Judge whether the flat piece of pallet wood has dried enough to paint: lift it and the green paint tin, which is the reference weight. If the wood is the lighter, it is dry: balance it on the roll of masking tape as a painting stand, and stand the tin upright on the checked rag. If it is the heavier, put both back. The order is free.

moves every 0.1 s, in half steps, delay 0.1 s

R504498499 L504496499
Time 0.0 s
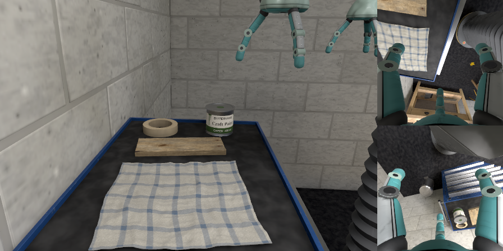C520 R633517479500600500425500434142t500418647i571541647m429541647e673476534 L548516404501600500575500566142t500582647i571459647m429459647e580469342

hold
L501498496502498499500
L495500491504494501500
L486502486506490500500
L477504478511486500500
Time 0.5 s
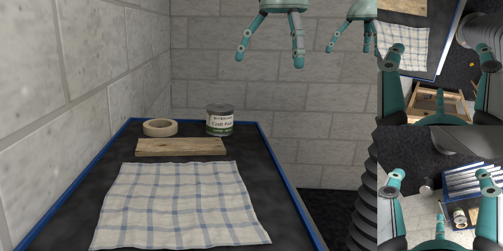C520 R634517479500600500425500434142t500418647i571541647m429541647e673476534 L547516403501600502574498568142t500582647i571459647m429459647e580470341

L471508472512482498500
L463512467516478497500
L457518462518474496500
L452526460520470495500
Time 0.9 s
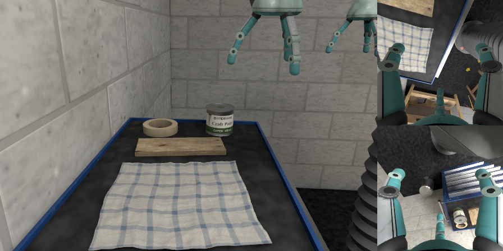C520 R634517479500600500425500434142t500418647i571541647m429541647e673476534 L541518399502600510566492575142t500582647i571459647m429459647e580476337

L447536459519468493500e486574473
L444546461521468493500e480582479
L441556466519468489500e478590485
L442566474519466487500e471592495
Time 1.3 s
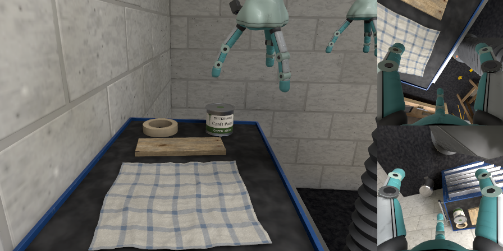C520 R634517479500600500425500434142t500418647i571541647m429541647e673476534 L532525393503598522551480583142t500582647i571459647m429459647e578488332

L442578485517466483500e466598506
L442588499515468482500e460598518
L444596516512470479500e453596534
L448598533507472478500e448592550
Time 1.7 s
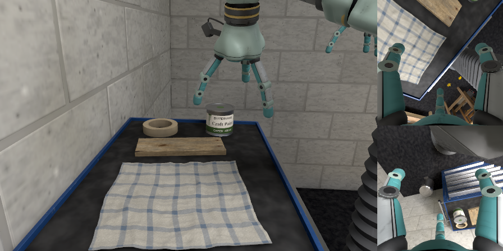C520 R633517479500600500425500434142t500418647i571541647m429541647e673476534 L522538392508595532533468589142t500582647i571459647m429459647e572503334

L452598551501474478500e442586565
Re497498499 L457594564497476480500e441576578
Re497500499 L460586578491478482500e441560591
L462572585486480486500e440542600
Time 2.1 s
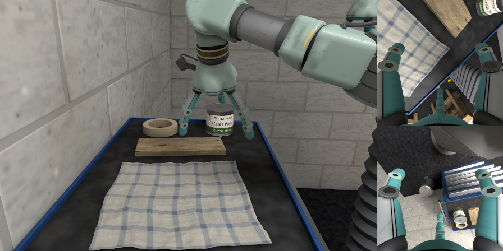C520 R633517479500600500425500434142t500418647i571541647m429541647e673476534 L514553400515593533516464592142t500582647i571459647m429459647e564515344

L464554591481484490500e441524610
L467534592479486495500e445512615
L468516590477486500500e453496612
L468500583476486504500e458482610
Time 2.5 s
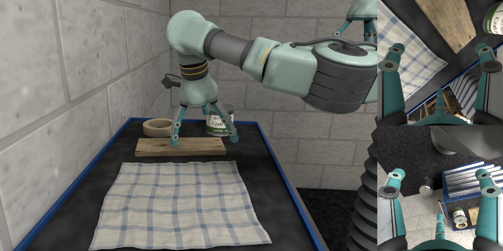C520 R633517479500600500425500434142t500418647i571541647m429541647e673476534 L508561414518595525507473596142t500582647i571459647m429459647e555518360

L467486575475486507500e465468606
L468474566476488511500e475462602
Re498500501 L469464557477488512500e480458592
L472458548478488516500e486456581
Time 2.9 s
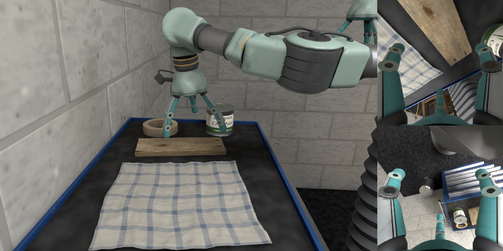C520 R633517479500600500425500434142t500418647i571541647m429541647e673476534 L502559425513598513501487599142t500582647i571459647m429459647e551513375

L475454538480490516500e492458573
L478454529483490517500e494458561
L483454523486492514500
L487460517489492512500
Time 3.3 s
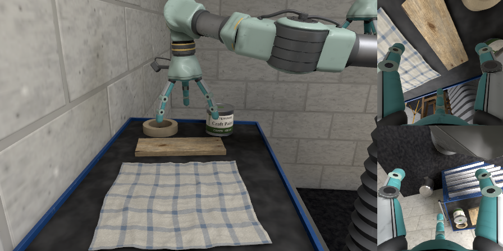C520 R633517479500600500425500434142t500418647i571541647m429541647e673476534 L498553430504600504496497600142t500582647i571459647m429459647e550506384

L491470512493494509500
L496480506
hold
hold
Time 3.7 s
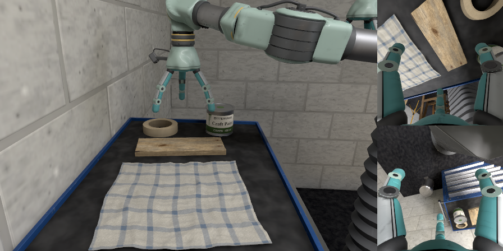C520 R634517479500600500425500434142t500418647i571541647m429541647e673476533 L496549432500600500493500600142t500582647i571459647m429459647e550503387

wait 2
R504498501
L506496500
L508494499
L510494499
L508494499
hold
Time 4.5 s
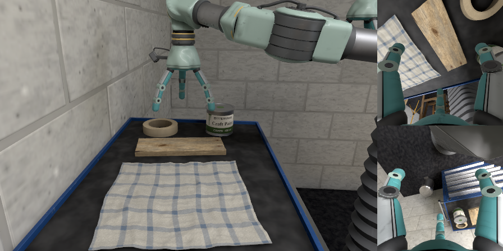C520 R633517479500600500425500434142t500418647i571541647m429541647e673476534 L496549432500600500493500600142t500582647i571459647m429459647e550503387

hold
L504506501
L504520501
L504542501
L504558499
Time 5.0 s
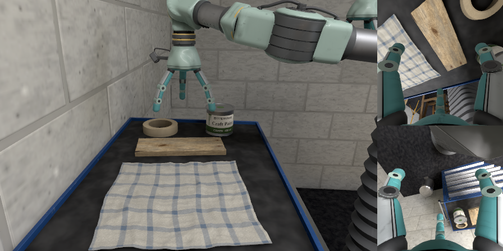C520 R634517479500600500425500434142t500418647i571541647m429541647e673476534 L496550432500600500493500600142t500582647i571459647m429459647e550505386

L504572499
L504578499
L506574498
L506564498
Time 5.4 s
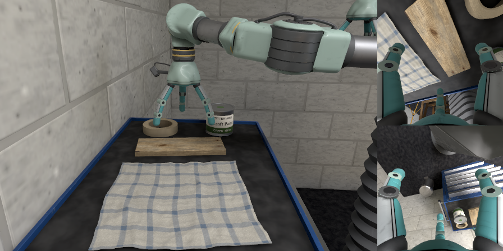C520 R633517479500600500425500434142t500418647i571541647m429541647e673476534 L496562432500600500493500600142t500582647i571459647m429459647e549511385

L504548499
L504532501
L504518501
hold
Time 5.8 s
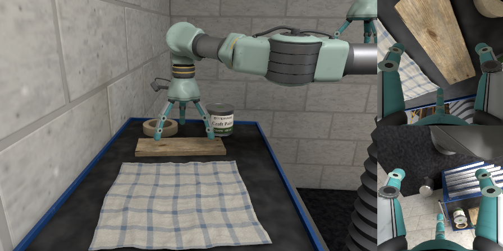C520 R633517479500600500425500434142t500418647i571541647m429541647e673476534 L496570432500600500493500600142t500582647i571459647m429459647e549515384

hold
hold
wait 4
L500508500
L497520503
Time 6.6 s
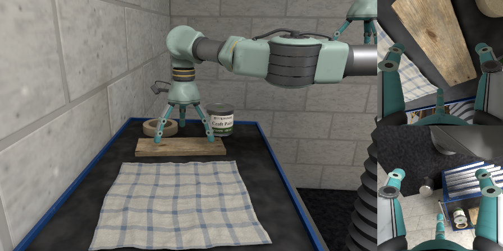C520 R633517479500600500425500434142t500418647i571541647m429541647e673476534 L496571432500600500493500600142t500582647i571459647m429459647e549515384

L497530503
L497534503
L498536501
L500536500
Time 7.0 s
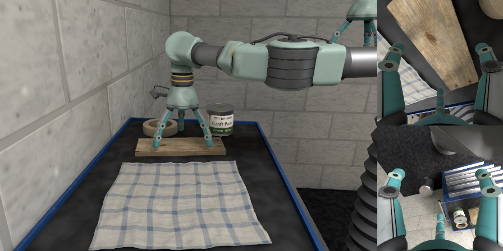C520 R633517479500600500425500434142t500418647i571541647m429541647e673476534 L495576432501600500493500600142t500582647i571459647m429459647e549518386

L504532499
L504524501
hold
L504504501
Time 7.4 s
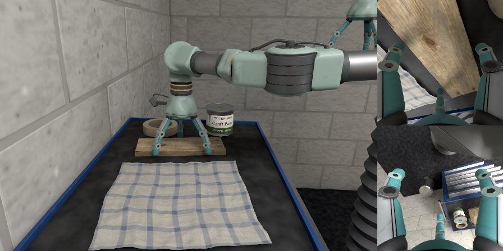C520 R633517479500600500425500434142t500418647i571541647m429541647e673476534 L495581432501600500493500600142t500582647i571459647m429459647e549520386

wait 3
Lt500495500i496503500m504503500
hold
Lt500495500i496502500m504502500
Lt500497500i496502500m504502500
Lt500497500i496502500m504502500
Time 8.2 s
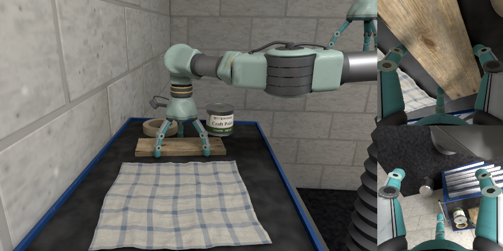C520 R633517479500600500425500434142t500418647i571541647m429541647e673476534 L495582432500600500493500600134t500576647i565463647m435463647e549520386

Lt500497500i496502500m504502500
Lt500502500i496502500m504502500
Li501500500m504502500
Lm504503500
Li502499500m504503500
Lt500498500m500501500
Lt500489502i489506502m509506502
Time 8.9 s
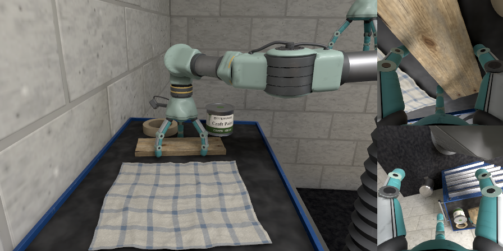C520 R634517479500600500425500434142t500418647i571541647m429541647e673476534 L495582432500600500493500600130t500577647i564463647m442466647e549520386

Lt500480503i477513503m520512502
Lt500475502i471517501m529518499
L504490499t500475503i479516501m524518499
L504478499t500471501i485518499m517520498
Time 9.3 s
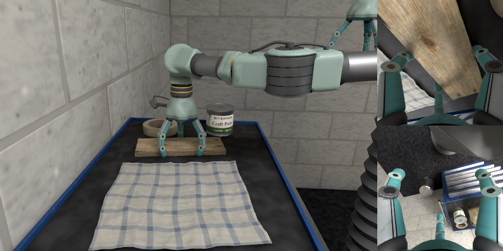C520 R634517479500600500425500434142t500418647i571541647m429541647e673476534 L495582432500600500493500600108t500574647i547466649m456467648e549520386

L504460499t500473502i490518499m511521498
L504440499i492518499m510522498
L506430500t500473502i492519499m509524498
L506430500i493519499m508524498
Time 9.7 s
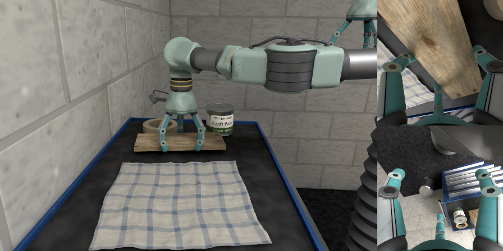C520 R633517479500600500425500434142t500418647i571541647m429541647e673476534 L495575432500600500493500600108t500575646i546468649m456468648e549517386

L506438500i495519499m508523498
L504448499i496519499m507523498
L504460499
Lt500470503i498518499m506523498
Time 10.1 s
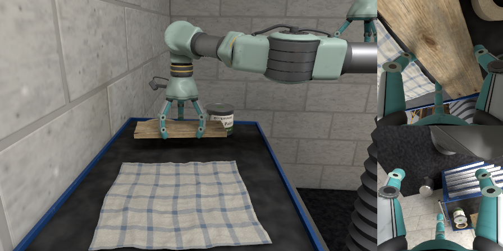C520 R634517479500600500425500434142t500418647i571541647m429541647e673476534 L495567432500600500493500600108t500577645i546469649m456470648e549513386

hold
Li500518499m504524497
L504494501
Li500520499m504523498
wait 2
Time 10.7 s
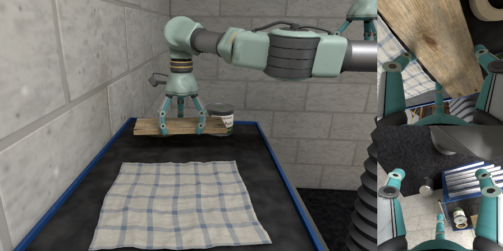C520 R633517479500600500425500434142t500418647i571541647m429541647e673476534 L495566432500600500493500600108t500578645i547470649m456470648e549512386

hold
Lt500470503i483513498m517514497
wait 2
Li488515499m514519498
Li489517499m512520498
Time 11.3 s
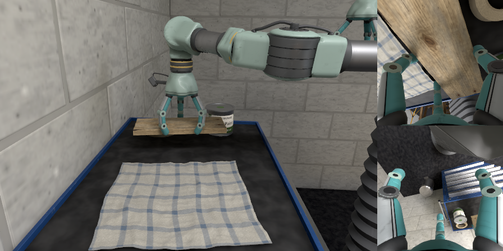C520 R633517479500600500425500434142t500418647i571541647m429541647e673476534 L495566432500600500493500600104t500575645i542468648m460468647e549512386

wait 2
L504506499i490518499m511521498
L504516499
L504534499
L503546497i491518499m510521498
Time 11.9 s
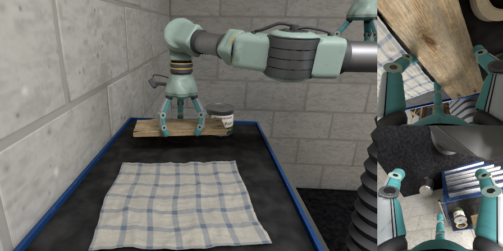C520 R634517479500600500425500434142t500418647i571541647m429541647e673476534 L495568432500600500493500600104t500576645i542468649m459468647e549513386

L501554497
L501554497
L502550499t500472503i492518499
L504542499
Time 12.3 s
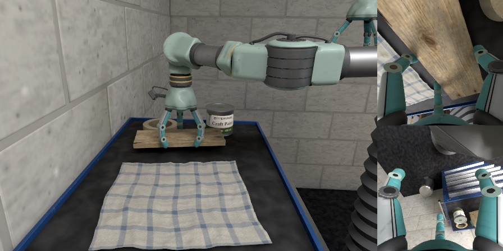C520 R633517479500600500425500434142t500418647i571541647m429541647e673476534 L494577432501600500493500600104t500576645i542468649m459468647e549518387

L504530499
L504518499i493518499m509522498
hold
hold
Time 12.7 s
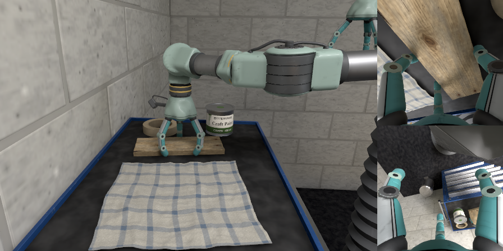C520 R634517479500600500425500434142t500418647i571541647m429541647e673476534 L494582432500600500493500600104t500576645i542469649m459468647e549520387

hold
Li494519499m508522498
hold
L504498501500502500500
Lt500472503i495519499
hold
Lt500480504i494511500m509513499
Lt500493502i499505500m502505500
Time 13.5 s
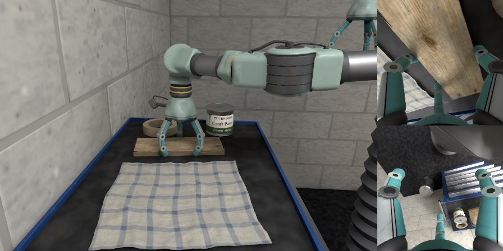C520 R634517479500600500425500434142t500418647i571541647m429541647e673476534 L494582432500600500494500600105t500577645i542469649m459468647e549520387

L504496501t500501500i501500500m499500500
Lt500501500i502499500m498499500
Lt500502499i503499500m497499500
Lt500503499i505498500m496498500
Lt500505500i518494499m480493499
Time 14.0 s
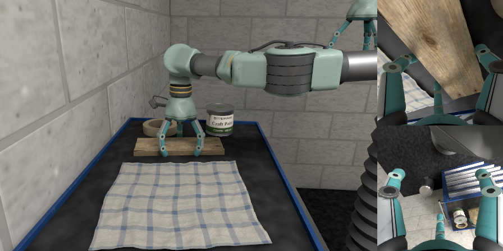C520 R633517479500600500425500434142t500418647i571541647m429541647e673476534 L494582432500600500494500600111t500580644i545467648m456467647e549520387

L506484498t500503502i526491498m474491499
L506470498t500502502i521493498m478493499
L504446499500498500500t500499502m489497499
L504424501500496500500i503500499m497500500
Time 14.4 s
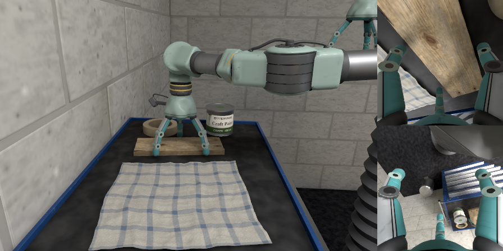C520 R633517479500600500425500434142t500418647i571541647m429541647e673476534 L494579432500600500494500600142t500584646i570458647m430458647e549518386

L508400504500492500500t500498501
L515386514500490500500m500501500
L536386536500488500500i501500500
L557400565500486500500
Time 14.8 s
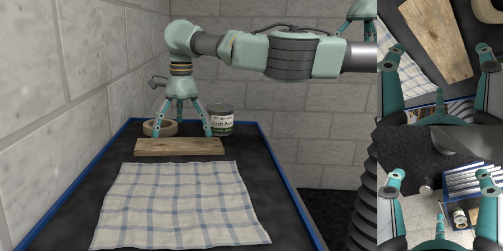C520 R633517479500600500425500434142t500418647i571541647m429541647e673476534 L496563434500600500489500599142t500582647i570459646m429459647e549510387

L578432589500484500500
L590460606500482500500
L598482614500484500500e498510560
L599492618500484500500e499514570
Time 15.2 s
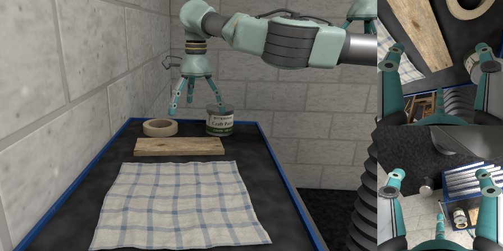C520 R634517479500600500425500434142t500418647i571541647m429541647e673476534 L508555449500600500481500598142t500582647i571459647m429459647e549507392

L594496611500488500500
L587498603500490500500
L574496584500492500500
L562498567
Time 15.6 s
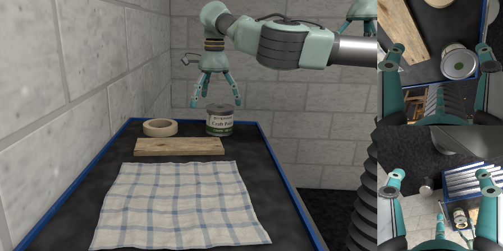C520 R633517479500600500425500434142t500418647i571541647m429541647e673476533 L521555466500600500475500597142t500582647i571459647m429459647e549509402

L545496548
L531496534
L519496519
hold
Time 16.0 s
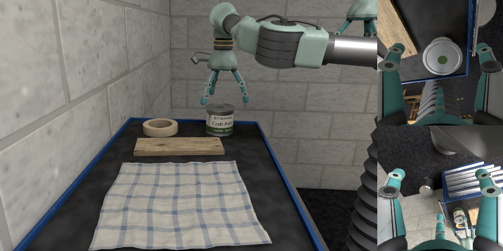C520 R634517479500600500425500434142t500418647i571541647m429541647e673476533 L526555472500600500473500596142t500582647i571459647m429459647e550509407

hold
hold
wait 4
L504506501t500491500i493504500m507504500
L504518501t500488500i490506500m510506500
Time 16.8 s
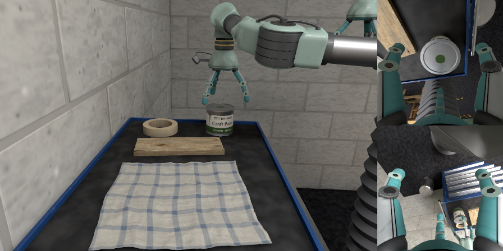C520 R634517479500600500425500434142t500418647i571541647m429541647e673476533 L527555473500600500473500596142t500580647i569460647m431460647e550509407

L504536501t500489500i490506500m509506500
L502550499t500496500i500501500m499500500
L502562499t500494501i489507502m511507502
L502566499t500503500i497501500m502501500
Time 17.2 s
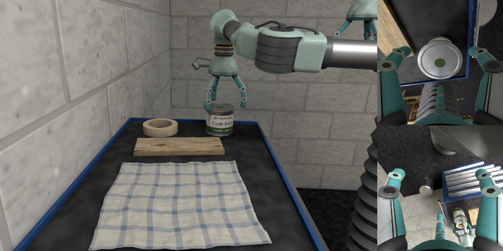C520 R634517479500600500425500434142t500418647i571541647m429541647e673476533 L527562473500600500473500596122t500569647i560466648m439465648e550513407

L504564499t500500499i498501499
L504556499t500499500i498501500m501500500
L504542499t500482501i479512500m521512500
L504528499t500498499i501499499m500500499
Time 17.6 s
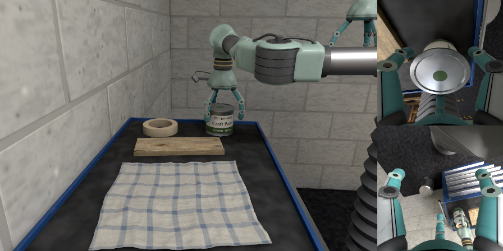C520 R633517479500600500425500434142t500418647i571541647m429541647e673476533 L527571473500600500473500596106t500564648i551470648m448470648e550519406

Lt500503499
hold
hold
Li502499500
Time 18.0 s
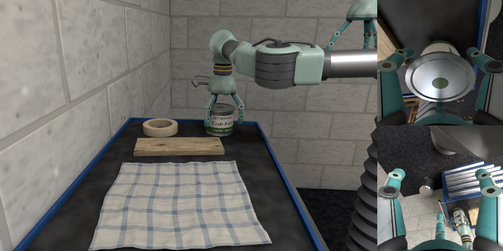C520 R634517479500600500425500434142t500418647i571541647m429541647e673476533 L527574473500600500473500596117t500567647i557467646m442467647e550520406

L504498501
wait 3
Lt500491500i493504500m507504500
L504496499t500487500i490506500m510506500
Li490506500m510506500
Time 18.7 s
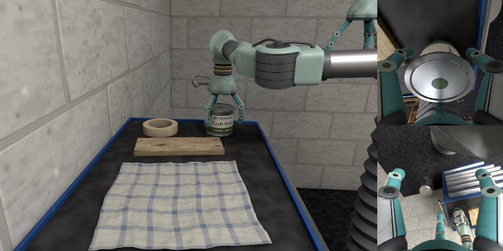C520 R633517479500600500425500434142t500418647i571541647m429541647e673476533 L527574473500600500473500596104t500559647i552470647m448470647e550520406

Li490506500m510506500
Lt500497500i491506500m509505500
Lt500497500i496503500m504502500
Lt500494500i501499500m500499500
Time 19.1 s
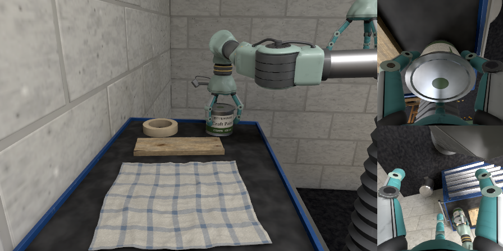C520 R633517479500600500425500434142t500418647i571541647m429541647e673476533 L527574473500600500473500596088t500553647i545475647m456475647e550520406

Lt500492499i483509497m517509497
Lt500478497i465519490m534520490
Lt500467492i453527480m546527480
L504492499i455525481
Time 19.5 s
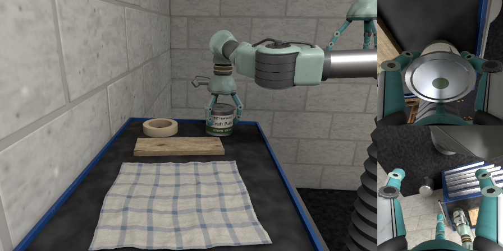C520 R633517479500600500425500434142t500418647i571541647m429541647e673476533 L527574473500600500473500596083t500551647i543476646m457477646e550520406

L504484499m545524481
L504470499m544523481
L504452501t500468492i456524482m543522482
L504438501
L504428501t500469493i457524483
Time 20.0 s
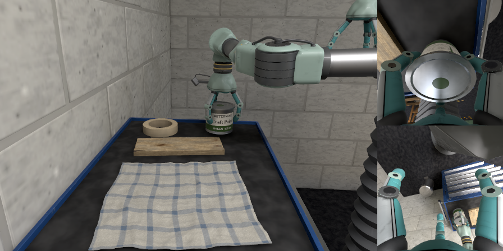C520 R633517479500600500425500434142t500418647i571541647m429541647e673476533 L527570473500600500473500596083t500551647i543476646m458477646e550517406

L504430499
L504436499t500470493i458523483m542522483
L504448499
L504458501
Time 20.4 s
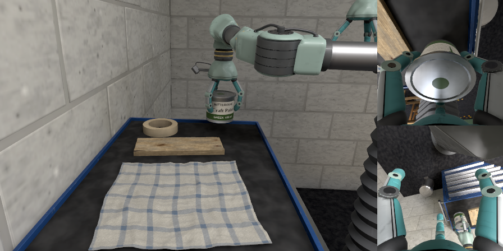C520 R634517479500600500425500434142t500418647i571541647m429541647e673476533 L527560473500600500473500596083t500551647i543476646m458477646e550511407

L504472501t500471494i459523484m541521484e502492512
L504482501e502502512
Le501504510
hold
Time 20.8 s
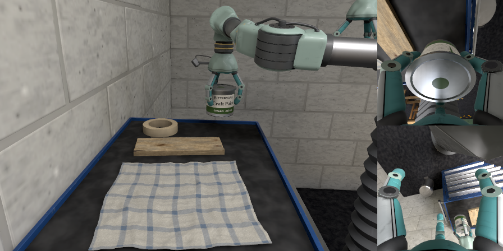C520 R633517479500600500425500434142t500418647i571541647m429541647e673476533 L527557473500600500473500596083t500551647i543476646m458476646e550511407

hold
hold
hold
hold
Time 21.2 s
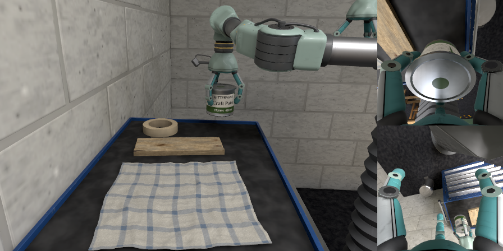C520 R633517479500600500425500434142t500418647i571541647m429541647e673476534 L527557473500600500473500596083t500551647i543476646m458476646e550511407

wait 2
L500494487500498500500
L496494472500496500500
L488494449500492500500
L481494428500490500500
L473494406500484500500
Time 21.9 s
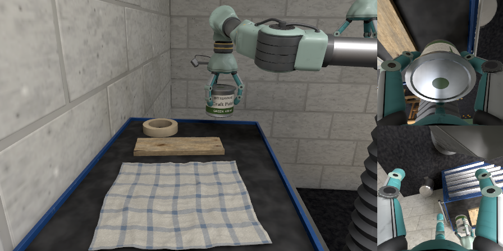C520 R633517479500600500425500434142t500418647i571541647m429541647e673476534 L525557469500600500471500596083t500551647i543476646m458476646e549511402

L469494388500480500500
L464494373500476500500
L463494365500472500500
L459494360500470500500i458523484m542520484
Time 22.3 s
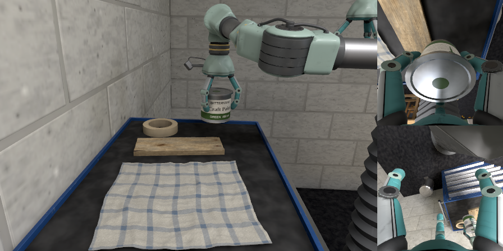C520 R633517479500600500425500434142t500418647i571541647m429541647e673476534 L520557452500600500461500592083t500551647i543476646m458476646e549511386

L460494357500466500500
L458494356500466500500
L458494356500464500500
L457494354498464501500
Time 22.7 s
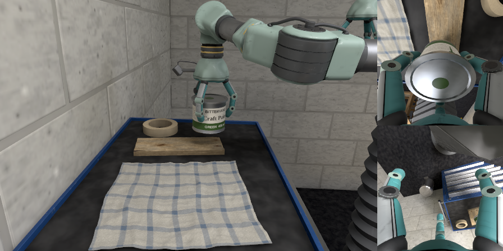C520 R633517479500600500425500434142t500418647i571541647m429541647e673476534 L513557429500600500445500584083t500551647i543476646m458476646e552511370

L458494356498464501500
L459494355498466501500
L459494355500468500500
L459494355500470500500
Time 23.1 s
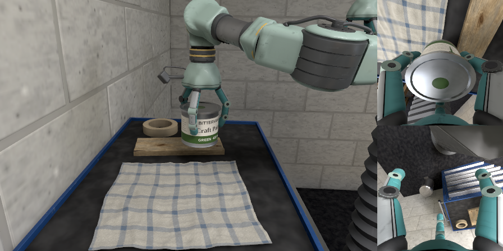C520 R633517479500600500425500434142t500418647i571541647m429541647e673476534 L506557407500600500430500572083t500551647i543476646m458476646e557511357

L460500357500472500500
L462518367498476501500
L468540384499482503500
L476560415499488503500
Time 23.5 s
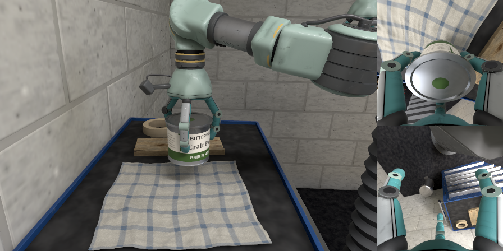C520 R633517479500600500425500434142t500418647i571541647m429541647e673476534 L499558385501600500421501561083t500551647i544476646m458476646e560511350

L487568445501492502500
L497564473500494500500
L500552489
L503534497
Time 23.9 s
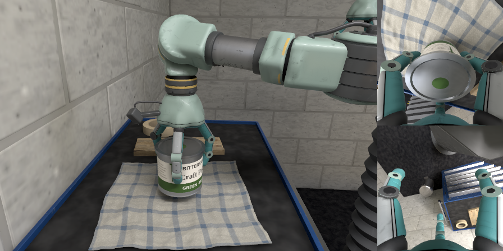C520 R633517479500600500425500434142t500418647i571541647m429541647e673476534 L496569376501600500418500557083t500551647i544476646m458476646e561514348

L504520499i457522484
hold
hold
hold
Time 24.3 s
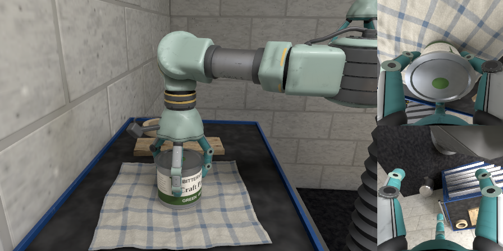C520 R633517479500600500425500434142t500418647i571541647m429541647e673476534 L496574376501600500417501556083t500551647i543476646m458476646e561514348

hold
L504500501t500478496i467517490m532516490
Lt500492500i488506499m512506499
Lt500501500i501500500m499500500
L504496499t500502500i501499500m498499500
L504486499t500503500i502499500m498498500
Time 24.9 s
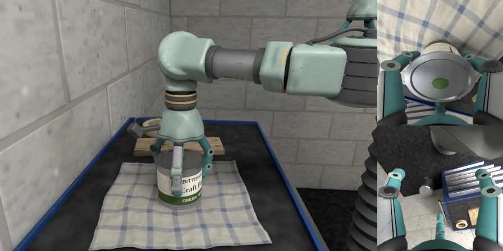C520 R634517479500600500425500434142t500418647i571541647m429541647e673476534 L496574376500600500417500556087t500553647i545475646m456475647e561514348

L504470499501500502500t500503500i503498500m497498500
L504444501502496506500t500512500i510494500m489493500
L505422502505490509500t500518500i516490500m483490500
L503406520508484512500t500516500i515491500m484491500
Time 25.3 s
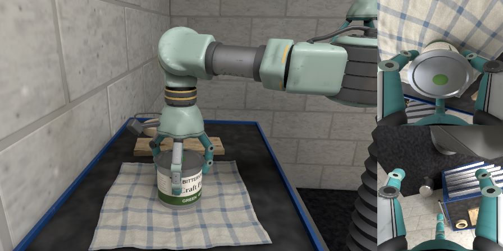C520 R633517479501600500425500434142t500418647i571541647m429541647e673476534 L496569376499600500417499556104t500562647i552471647m449470647e562513347

L500402542510480516500
L496418578511474519500
L493442606512470523500i501499500
L491466624512466528500
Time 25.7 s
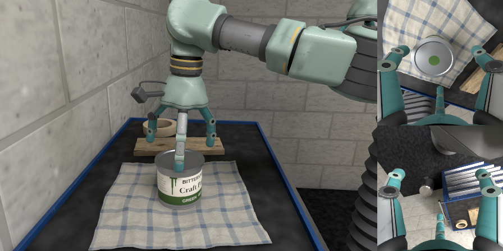C520 R634517479500600500425500434142t500418647i571541647m429541647e673476534 L495556383490599505412489546132t500574647i564464647m437463647e562511347

L492478632513464531500
L492484632512462534500
L492484632512462534500
L492484632510462535500
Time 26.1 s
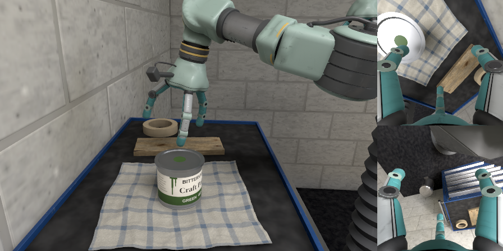C520 R633517479500600500425500434142t500418647i571541647m429541647e673476534 L492552403473596507408472527132t500575647i564463647m436463647e559512353

L491486637508462535500
L491492641506464534500
L490502639504466530500
L492532615502472525500e473514597
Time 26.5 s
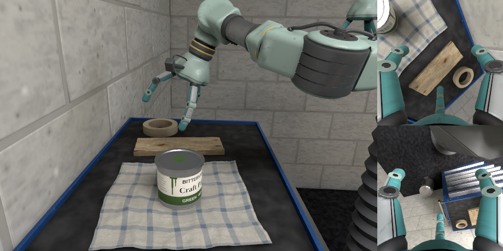C520 R634517479500600500425500434142t500418647i571541647m429541647e673476534 L489551424455589503411455507132t500575647i564463647m436463647e553514367

L496560584503480520500
L500574547501486515500
L503572520501490510500
L504556505
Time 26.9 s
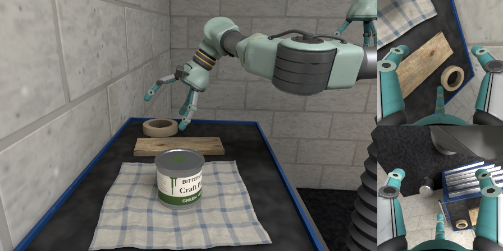C520 R633517479500600500425500434142t500418647i571541647m429541647e673476534 L488559438446584498416446497132t500575647i564463647m436463647e551518375

L504540501
L504522501
hold
hold
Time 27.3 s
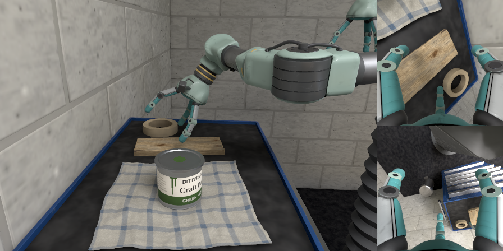C520 R633517479500600500425500434142t500418647i571541647m429541647e673476534 L488566438444583497417444495132t500575647i564463647m436463647e551521376

hold
hold
hold
hold
hold
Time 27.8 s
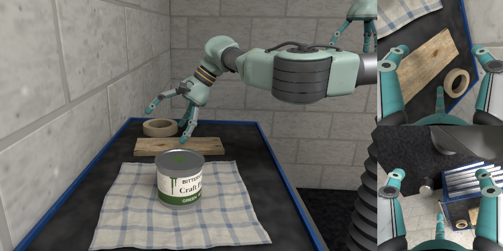C520 R633517479500600500425500434142t500418647i571541647m429541647e673476534 L488567438444583497417444495132t500575647i564463647m436463647e551521375

L502496499
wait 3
L502508499
L502520499
L504532499
L504534499
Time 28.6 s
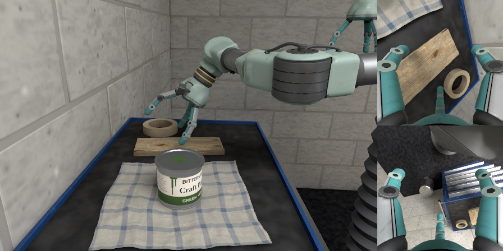C520 R634517479500600500425500434142t500418647i571541647m429541647e673476534 L487569438444583497417444495132t500575647i564463647m436463647e551522376

L504536499
L504534499
L504530499
L504520499
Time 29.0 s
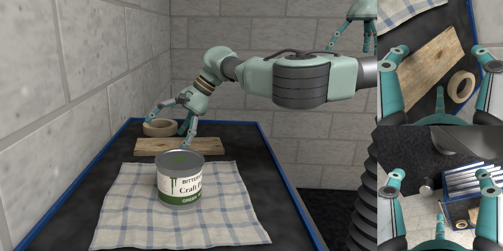C520 R633517479500600500425500434142t500418647i571541647m429541647e673476534 L487575438444583497417444495132t500575647i564463647m436463647e551524376

hold
hold
L503498501
hold
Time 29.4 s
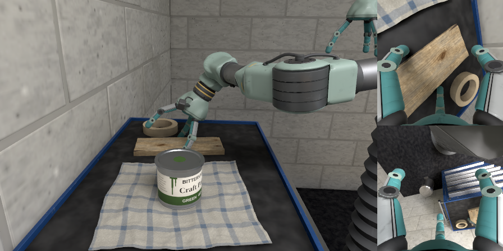C520 R634517479500600500425500434142t500418647i571541647m429541647e673476534 L487577438444583497417444495132t500575647i565463647m436463647e551525376

hold
hold
Li499500500
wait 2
Lm499499500
hold
Li499499500
Lm499499499
L504498501
hold
Li500499500m501500500
Lt500491500i493504500m508504500
Lt500488500i489506500m511506500
Lt500490500i490506500m511506500
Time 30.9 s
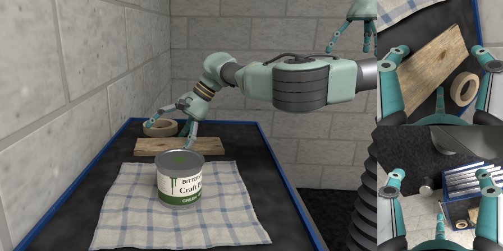C520 R634517479500600500425500434142t500418647i571541647m429541647e673476534 L488577438445583497417445495123t500569647i560465647m440465646e551525376

L502496499t500494500i496502500m505503500
Lt500496500i501499500m501500500
Lt500495499
Lt500504500i494503501m506503501
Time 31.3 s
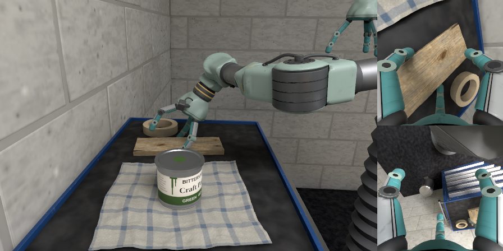C520 R633517479500600500425500434142t500418647i571541647m429541647e673476534 L487578438444583497417444495110t500560647i557468646m445468646e551525376

Lt500495501i481510500m518511500
Lt500484501i468518497m532518497
Lt500474498i460522492m540521492
Lt500481498i460518493m540517492
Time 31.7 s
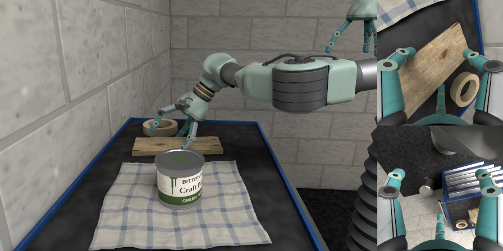C520 R633517479500600500425500434142t500418647i571541647m429541647e673476534 L487578438444583497417444495095t500549648i554476647m447477647e551525376

Lt500493499i462512494m537512493
L504488501t500520501i493496500m505496500
L504476501t500521501i497492500m502491500
L504460499t500515500i496491500m502490500
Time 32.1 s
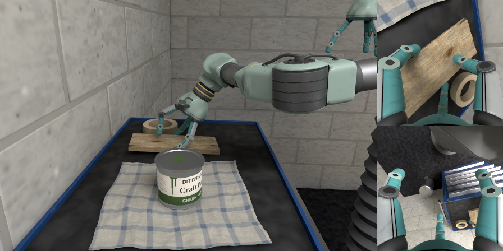C520 R633517479500600500425500434142t500418647i571541647m429541647e673476534 L487577438445583497417444495093t500548647i554480646m446481646e551525376

L504446499i495494500m504493500
L504440499i493494500m507494500
L504440501i491494501m509494501
L504446501i490496501m510496501
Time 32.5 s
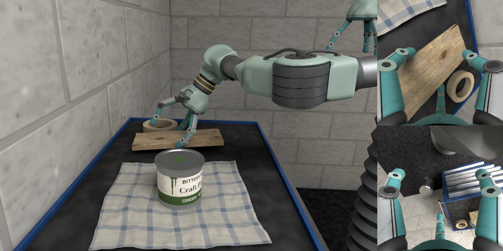C520 R633517479500600500425500434142t500418647i571541647m429541647e673476534 L487570438444583497417444495105t500557647i554469646m445469646e551522376

L504456501i489499501m511499501
L504468499i488502501m512502501
L504478499i487504501m513504501
Li487505500m514505501
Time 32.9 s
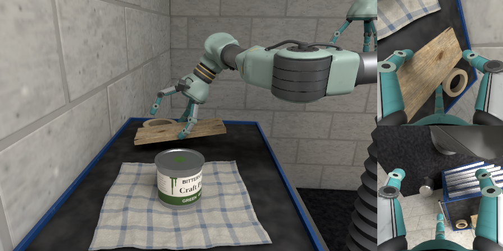C520 R633517479500600500425500434142t500418647i571541647m429541647e673476534 L487564438444583497417444495108t500557647i554465646m446465646e551520376

Li486506500m515507500
Li485507500m515507500
Li484507500m516507500
Li483506500m517507500
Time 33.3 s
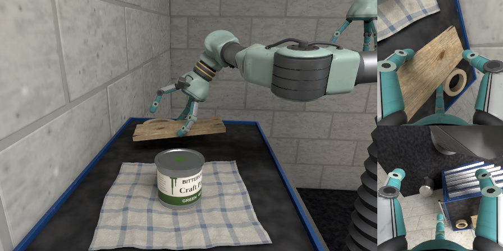C520 R633517479500600500425500434142t500418647i571541647m429541647e673476534 L487563438444583497417444495105t500557647i554469646m446468646e551519376

Li482506500m518507500
Lm519506500
Li481506500m520505500
Li480506500m520505500
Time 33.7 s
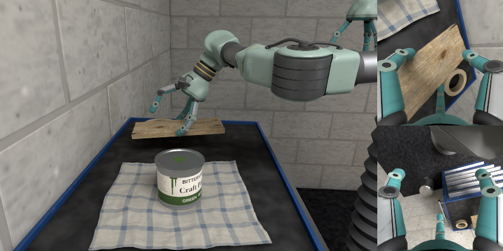C520 R633517479500600500425500434142t500418647i571541647m429541647e673476534 L487563438444583497417444495104t500557647i554470646m446471646e551519376

L503496501i479505500m521505500
L500496511i478505499m521505499e496492518
L493496524500502500500i477505499m522505499e494486530
L484494546500506500500i476505499m523505499
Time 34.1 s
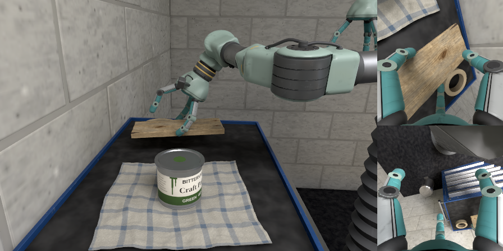C520 R633517479500600500425500434142t500418647i571541647m429541647e673476534 L487564438444583497417444495103t500557647i554471646m447471646e551518377

L477496566500510500500m524505499
L466494589500516500500i475505499e490488593
L457496606500520500500i474505499m525505499
L451496619501520502500i473505499m526505499
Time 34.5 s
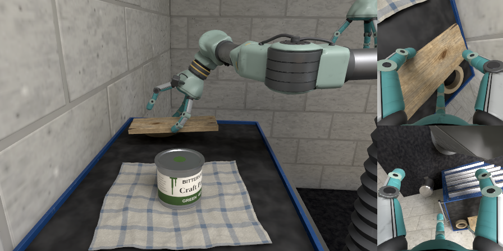C520 R633517479500600500425500434142t500418647i571541647m429541647e673476533 L482564449445583500417445500103t500557647i554471646m447471646e549517389

L450498624501520502500i472505498m527505498
L457506613501518502500
L464516596501516502500i471505498m528505498
L477528567i470505498m529505498
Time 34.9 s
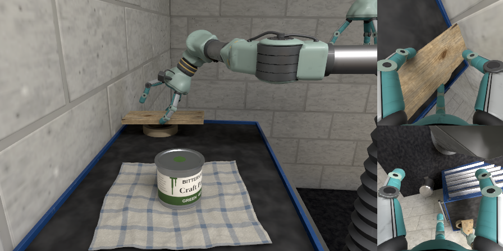C520 R633517479500600500425500434142t500418647i571541647m429541647e673476533 L474564468445583506417445509103t500557647i554471646m447471646e550517410

L487534541500508500500m530505498
L496530518i469505497m530505497
L502520506i468505497m531505497
L504510501i467505497m532505497
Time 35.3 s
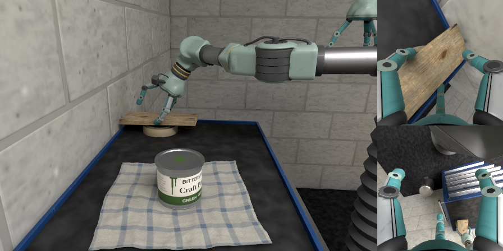C520 R633517479500600500425500434142t500418647i571541647m429541647e673476533 L471570475445583508418445512103t500557647i553471646m447471646e552520418

hold
Li466505497m533505497
Li465506496m534505496
Lm535505496
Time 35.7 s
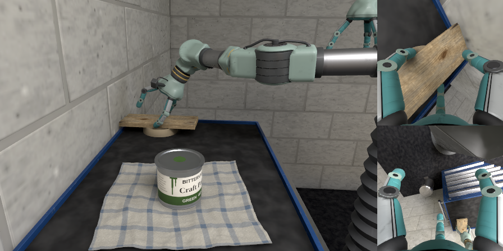C520 R633517479500600500425500434142t500418647i571541647m429541647e673476533 L470571475445583509418445512103t500557647i553471646m447471646e552520418

Li464506496
Lm536506496
Li463506495
L508494497i462506495m537506495
L509494495i461506495m538506495
Lm539506495
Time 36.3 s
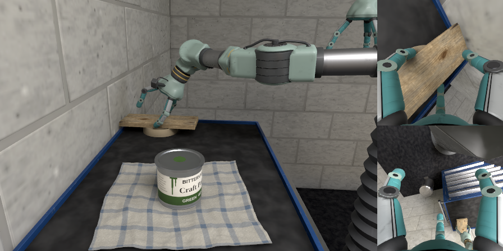C520 R633517479500600500425500434142t500418647i571541647m429541647e673476533 L471571475445583509418445512103t500557647i553471646m447471646e552520418

L509494495i460507494
L508494497m540506494
Li459507494
Lm541506494
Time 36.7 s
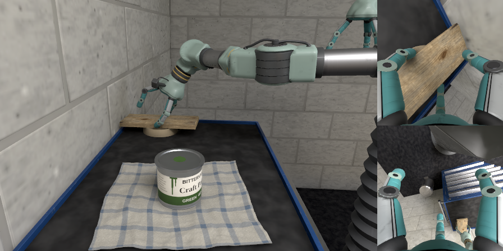C520 R633517479500600500425500434142t500418647i571541647m429541647e673476533 L471571475445583509418445512103t500557647i553471646m447471646e552520417

Li458507493m542506493
Lt500509500i503497501m496497501
Li508495500m492496500
Lt500508500i509495499m490495499
Lt500507500i510495498m490495498
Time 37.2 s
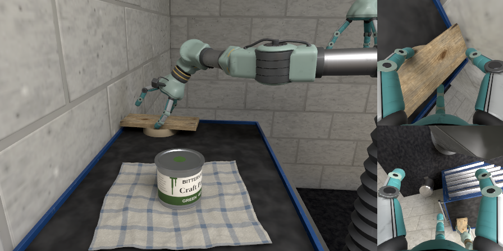C520 R634517479500600500425500434142t500418647i571541647m429541647e673476533 L471571475445583509418445512119t500566647i559467646m440467647e552520417

Lt500506500i506497500m494496500
Lt500506500i503497501
Lt500505500i500499501m500499501
hold
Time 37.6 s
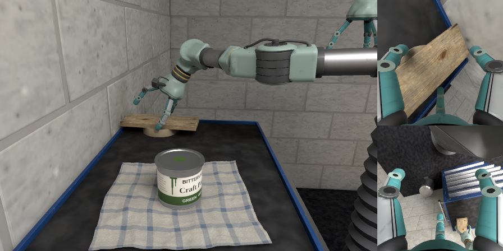C520 R633517479500600500425500434142t500418647i571541647m429541647e673476533 L471571475445583509418445512134t500574647i565463646m434463646e552520417

Lm501500500
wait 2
L506484498
L506472498
L506448498
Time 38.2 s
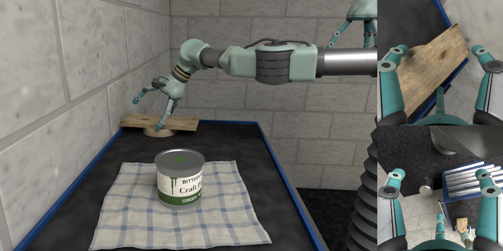C520 R633517479500600500425500434142t500418647i571541647m429541647e673476533 L471569475445583509418445512134t500575647i565463647m435463646e552520417

L506430498
L506408498
L508394497
L518388491
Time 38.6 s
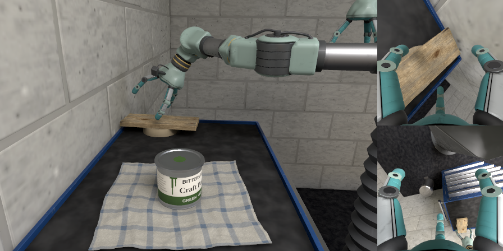C520 R633517479500600500425500434142t500418647i571541647m429541647e673476533 L471558475445583509418444512134t500575647i565463647m435463646e552513417

L531394487
L539412480e497448461
L543436478
L538456480
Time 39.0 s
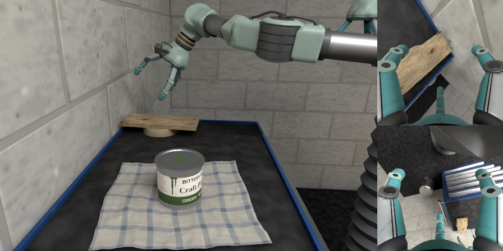C520 R634517479500600500425500434142t500418647i571541647m429541647e673476533 L476543472445583509418444512134t500575647i565463647m435463646e551504411

L531472487
L521484493
hold
hold
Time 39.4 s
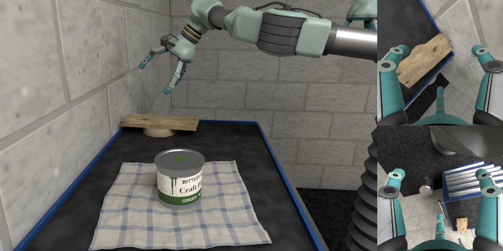C520 R633517479500600500425500434142t500418647i571541647m429541647e673476534 L479540471445583509418444512134t500575647i565463647m435463646e550502407

hold
hold
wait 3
L503498501
hold
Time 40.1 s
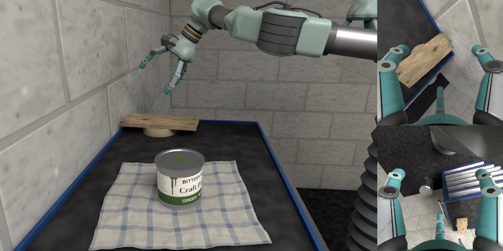C520 R633517479500600500425500434142t500418647i571541647m429541647e673476534 L479540471445583509418445512134t500575647i565463647m435463646e550502407

hold
hold
hold
hold
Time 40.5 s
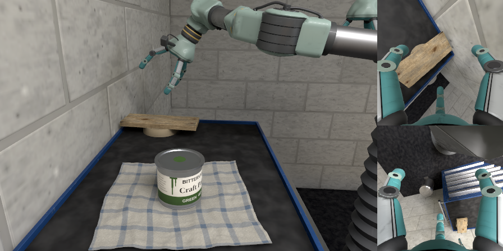C520 R633517479500600500425500434142t500418647i571541647m429541647e673476534 L479540471445583509418445512134t500575647i565463647m435463646e550502408

hold
hold
hold
hold
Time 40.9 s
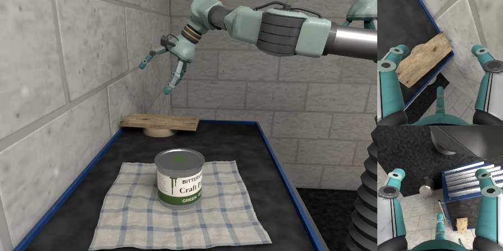C520 R634517479500600500425500434142t500418647i571541647m429541647e673476534 L479540471445583509418445512134t500575647i565463647m435463646e550502408

hold
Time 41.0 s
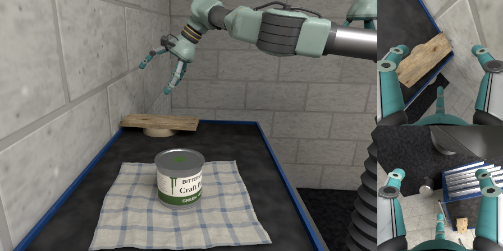C520 R633517479500600500425500434142t500418647i571541647m429541647e673476534 L479540471445583509418445512134t500575647i565463647m435463646e550502408

hold
hold
hold
hold
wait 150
done
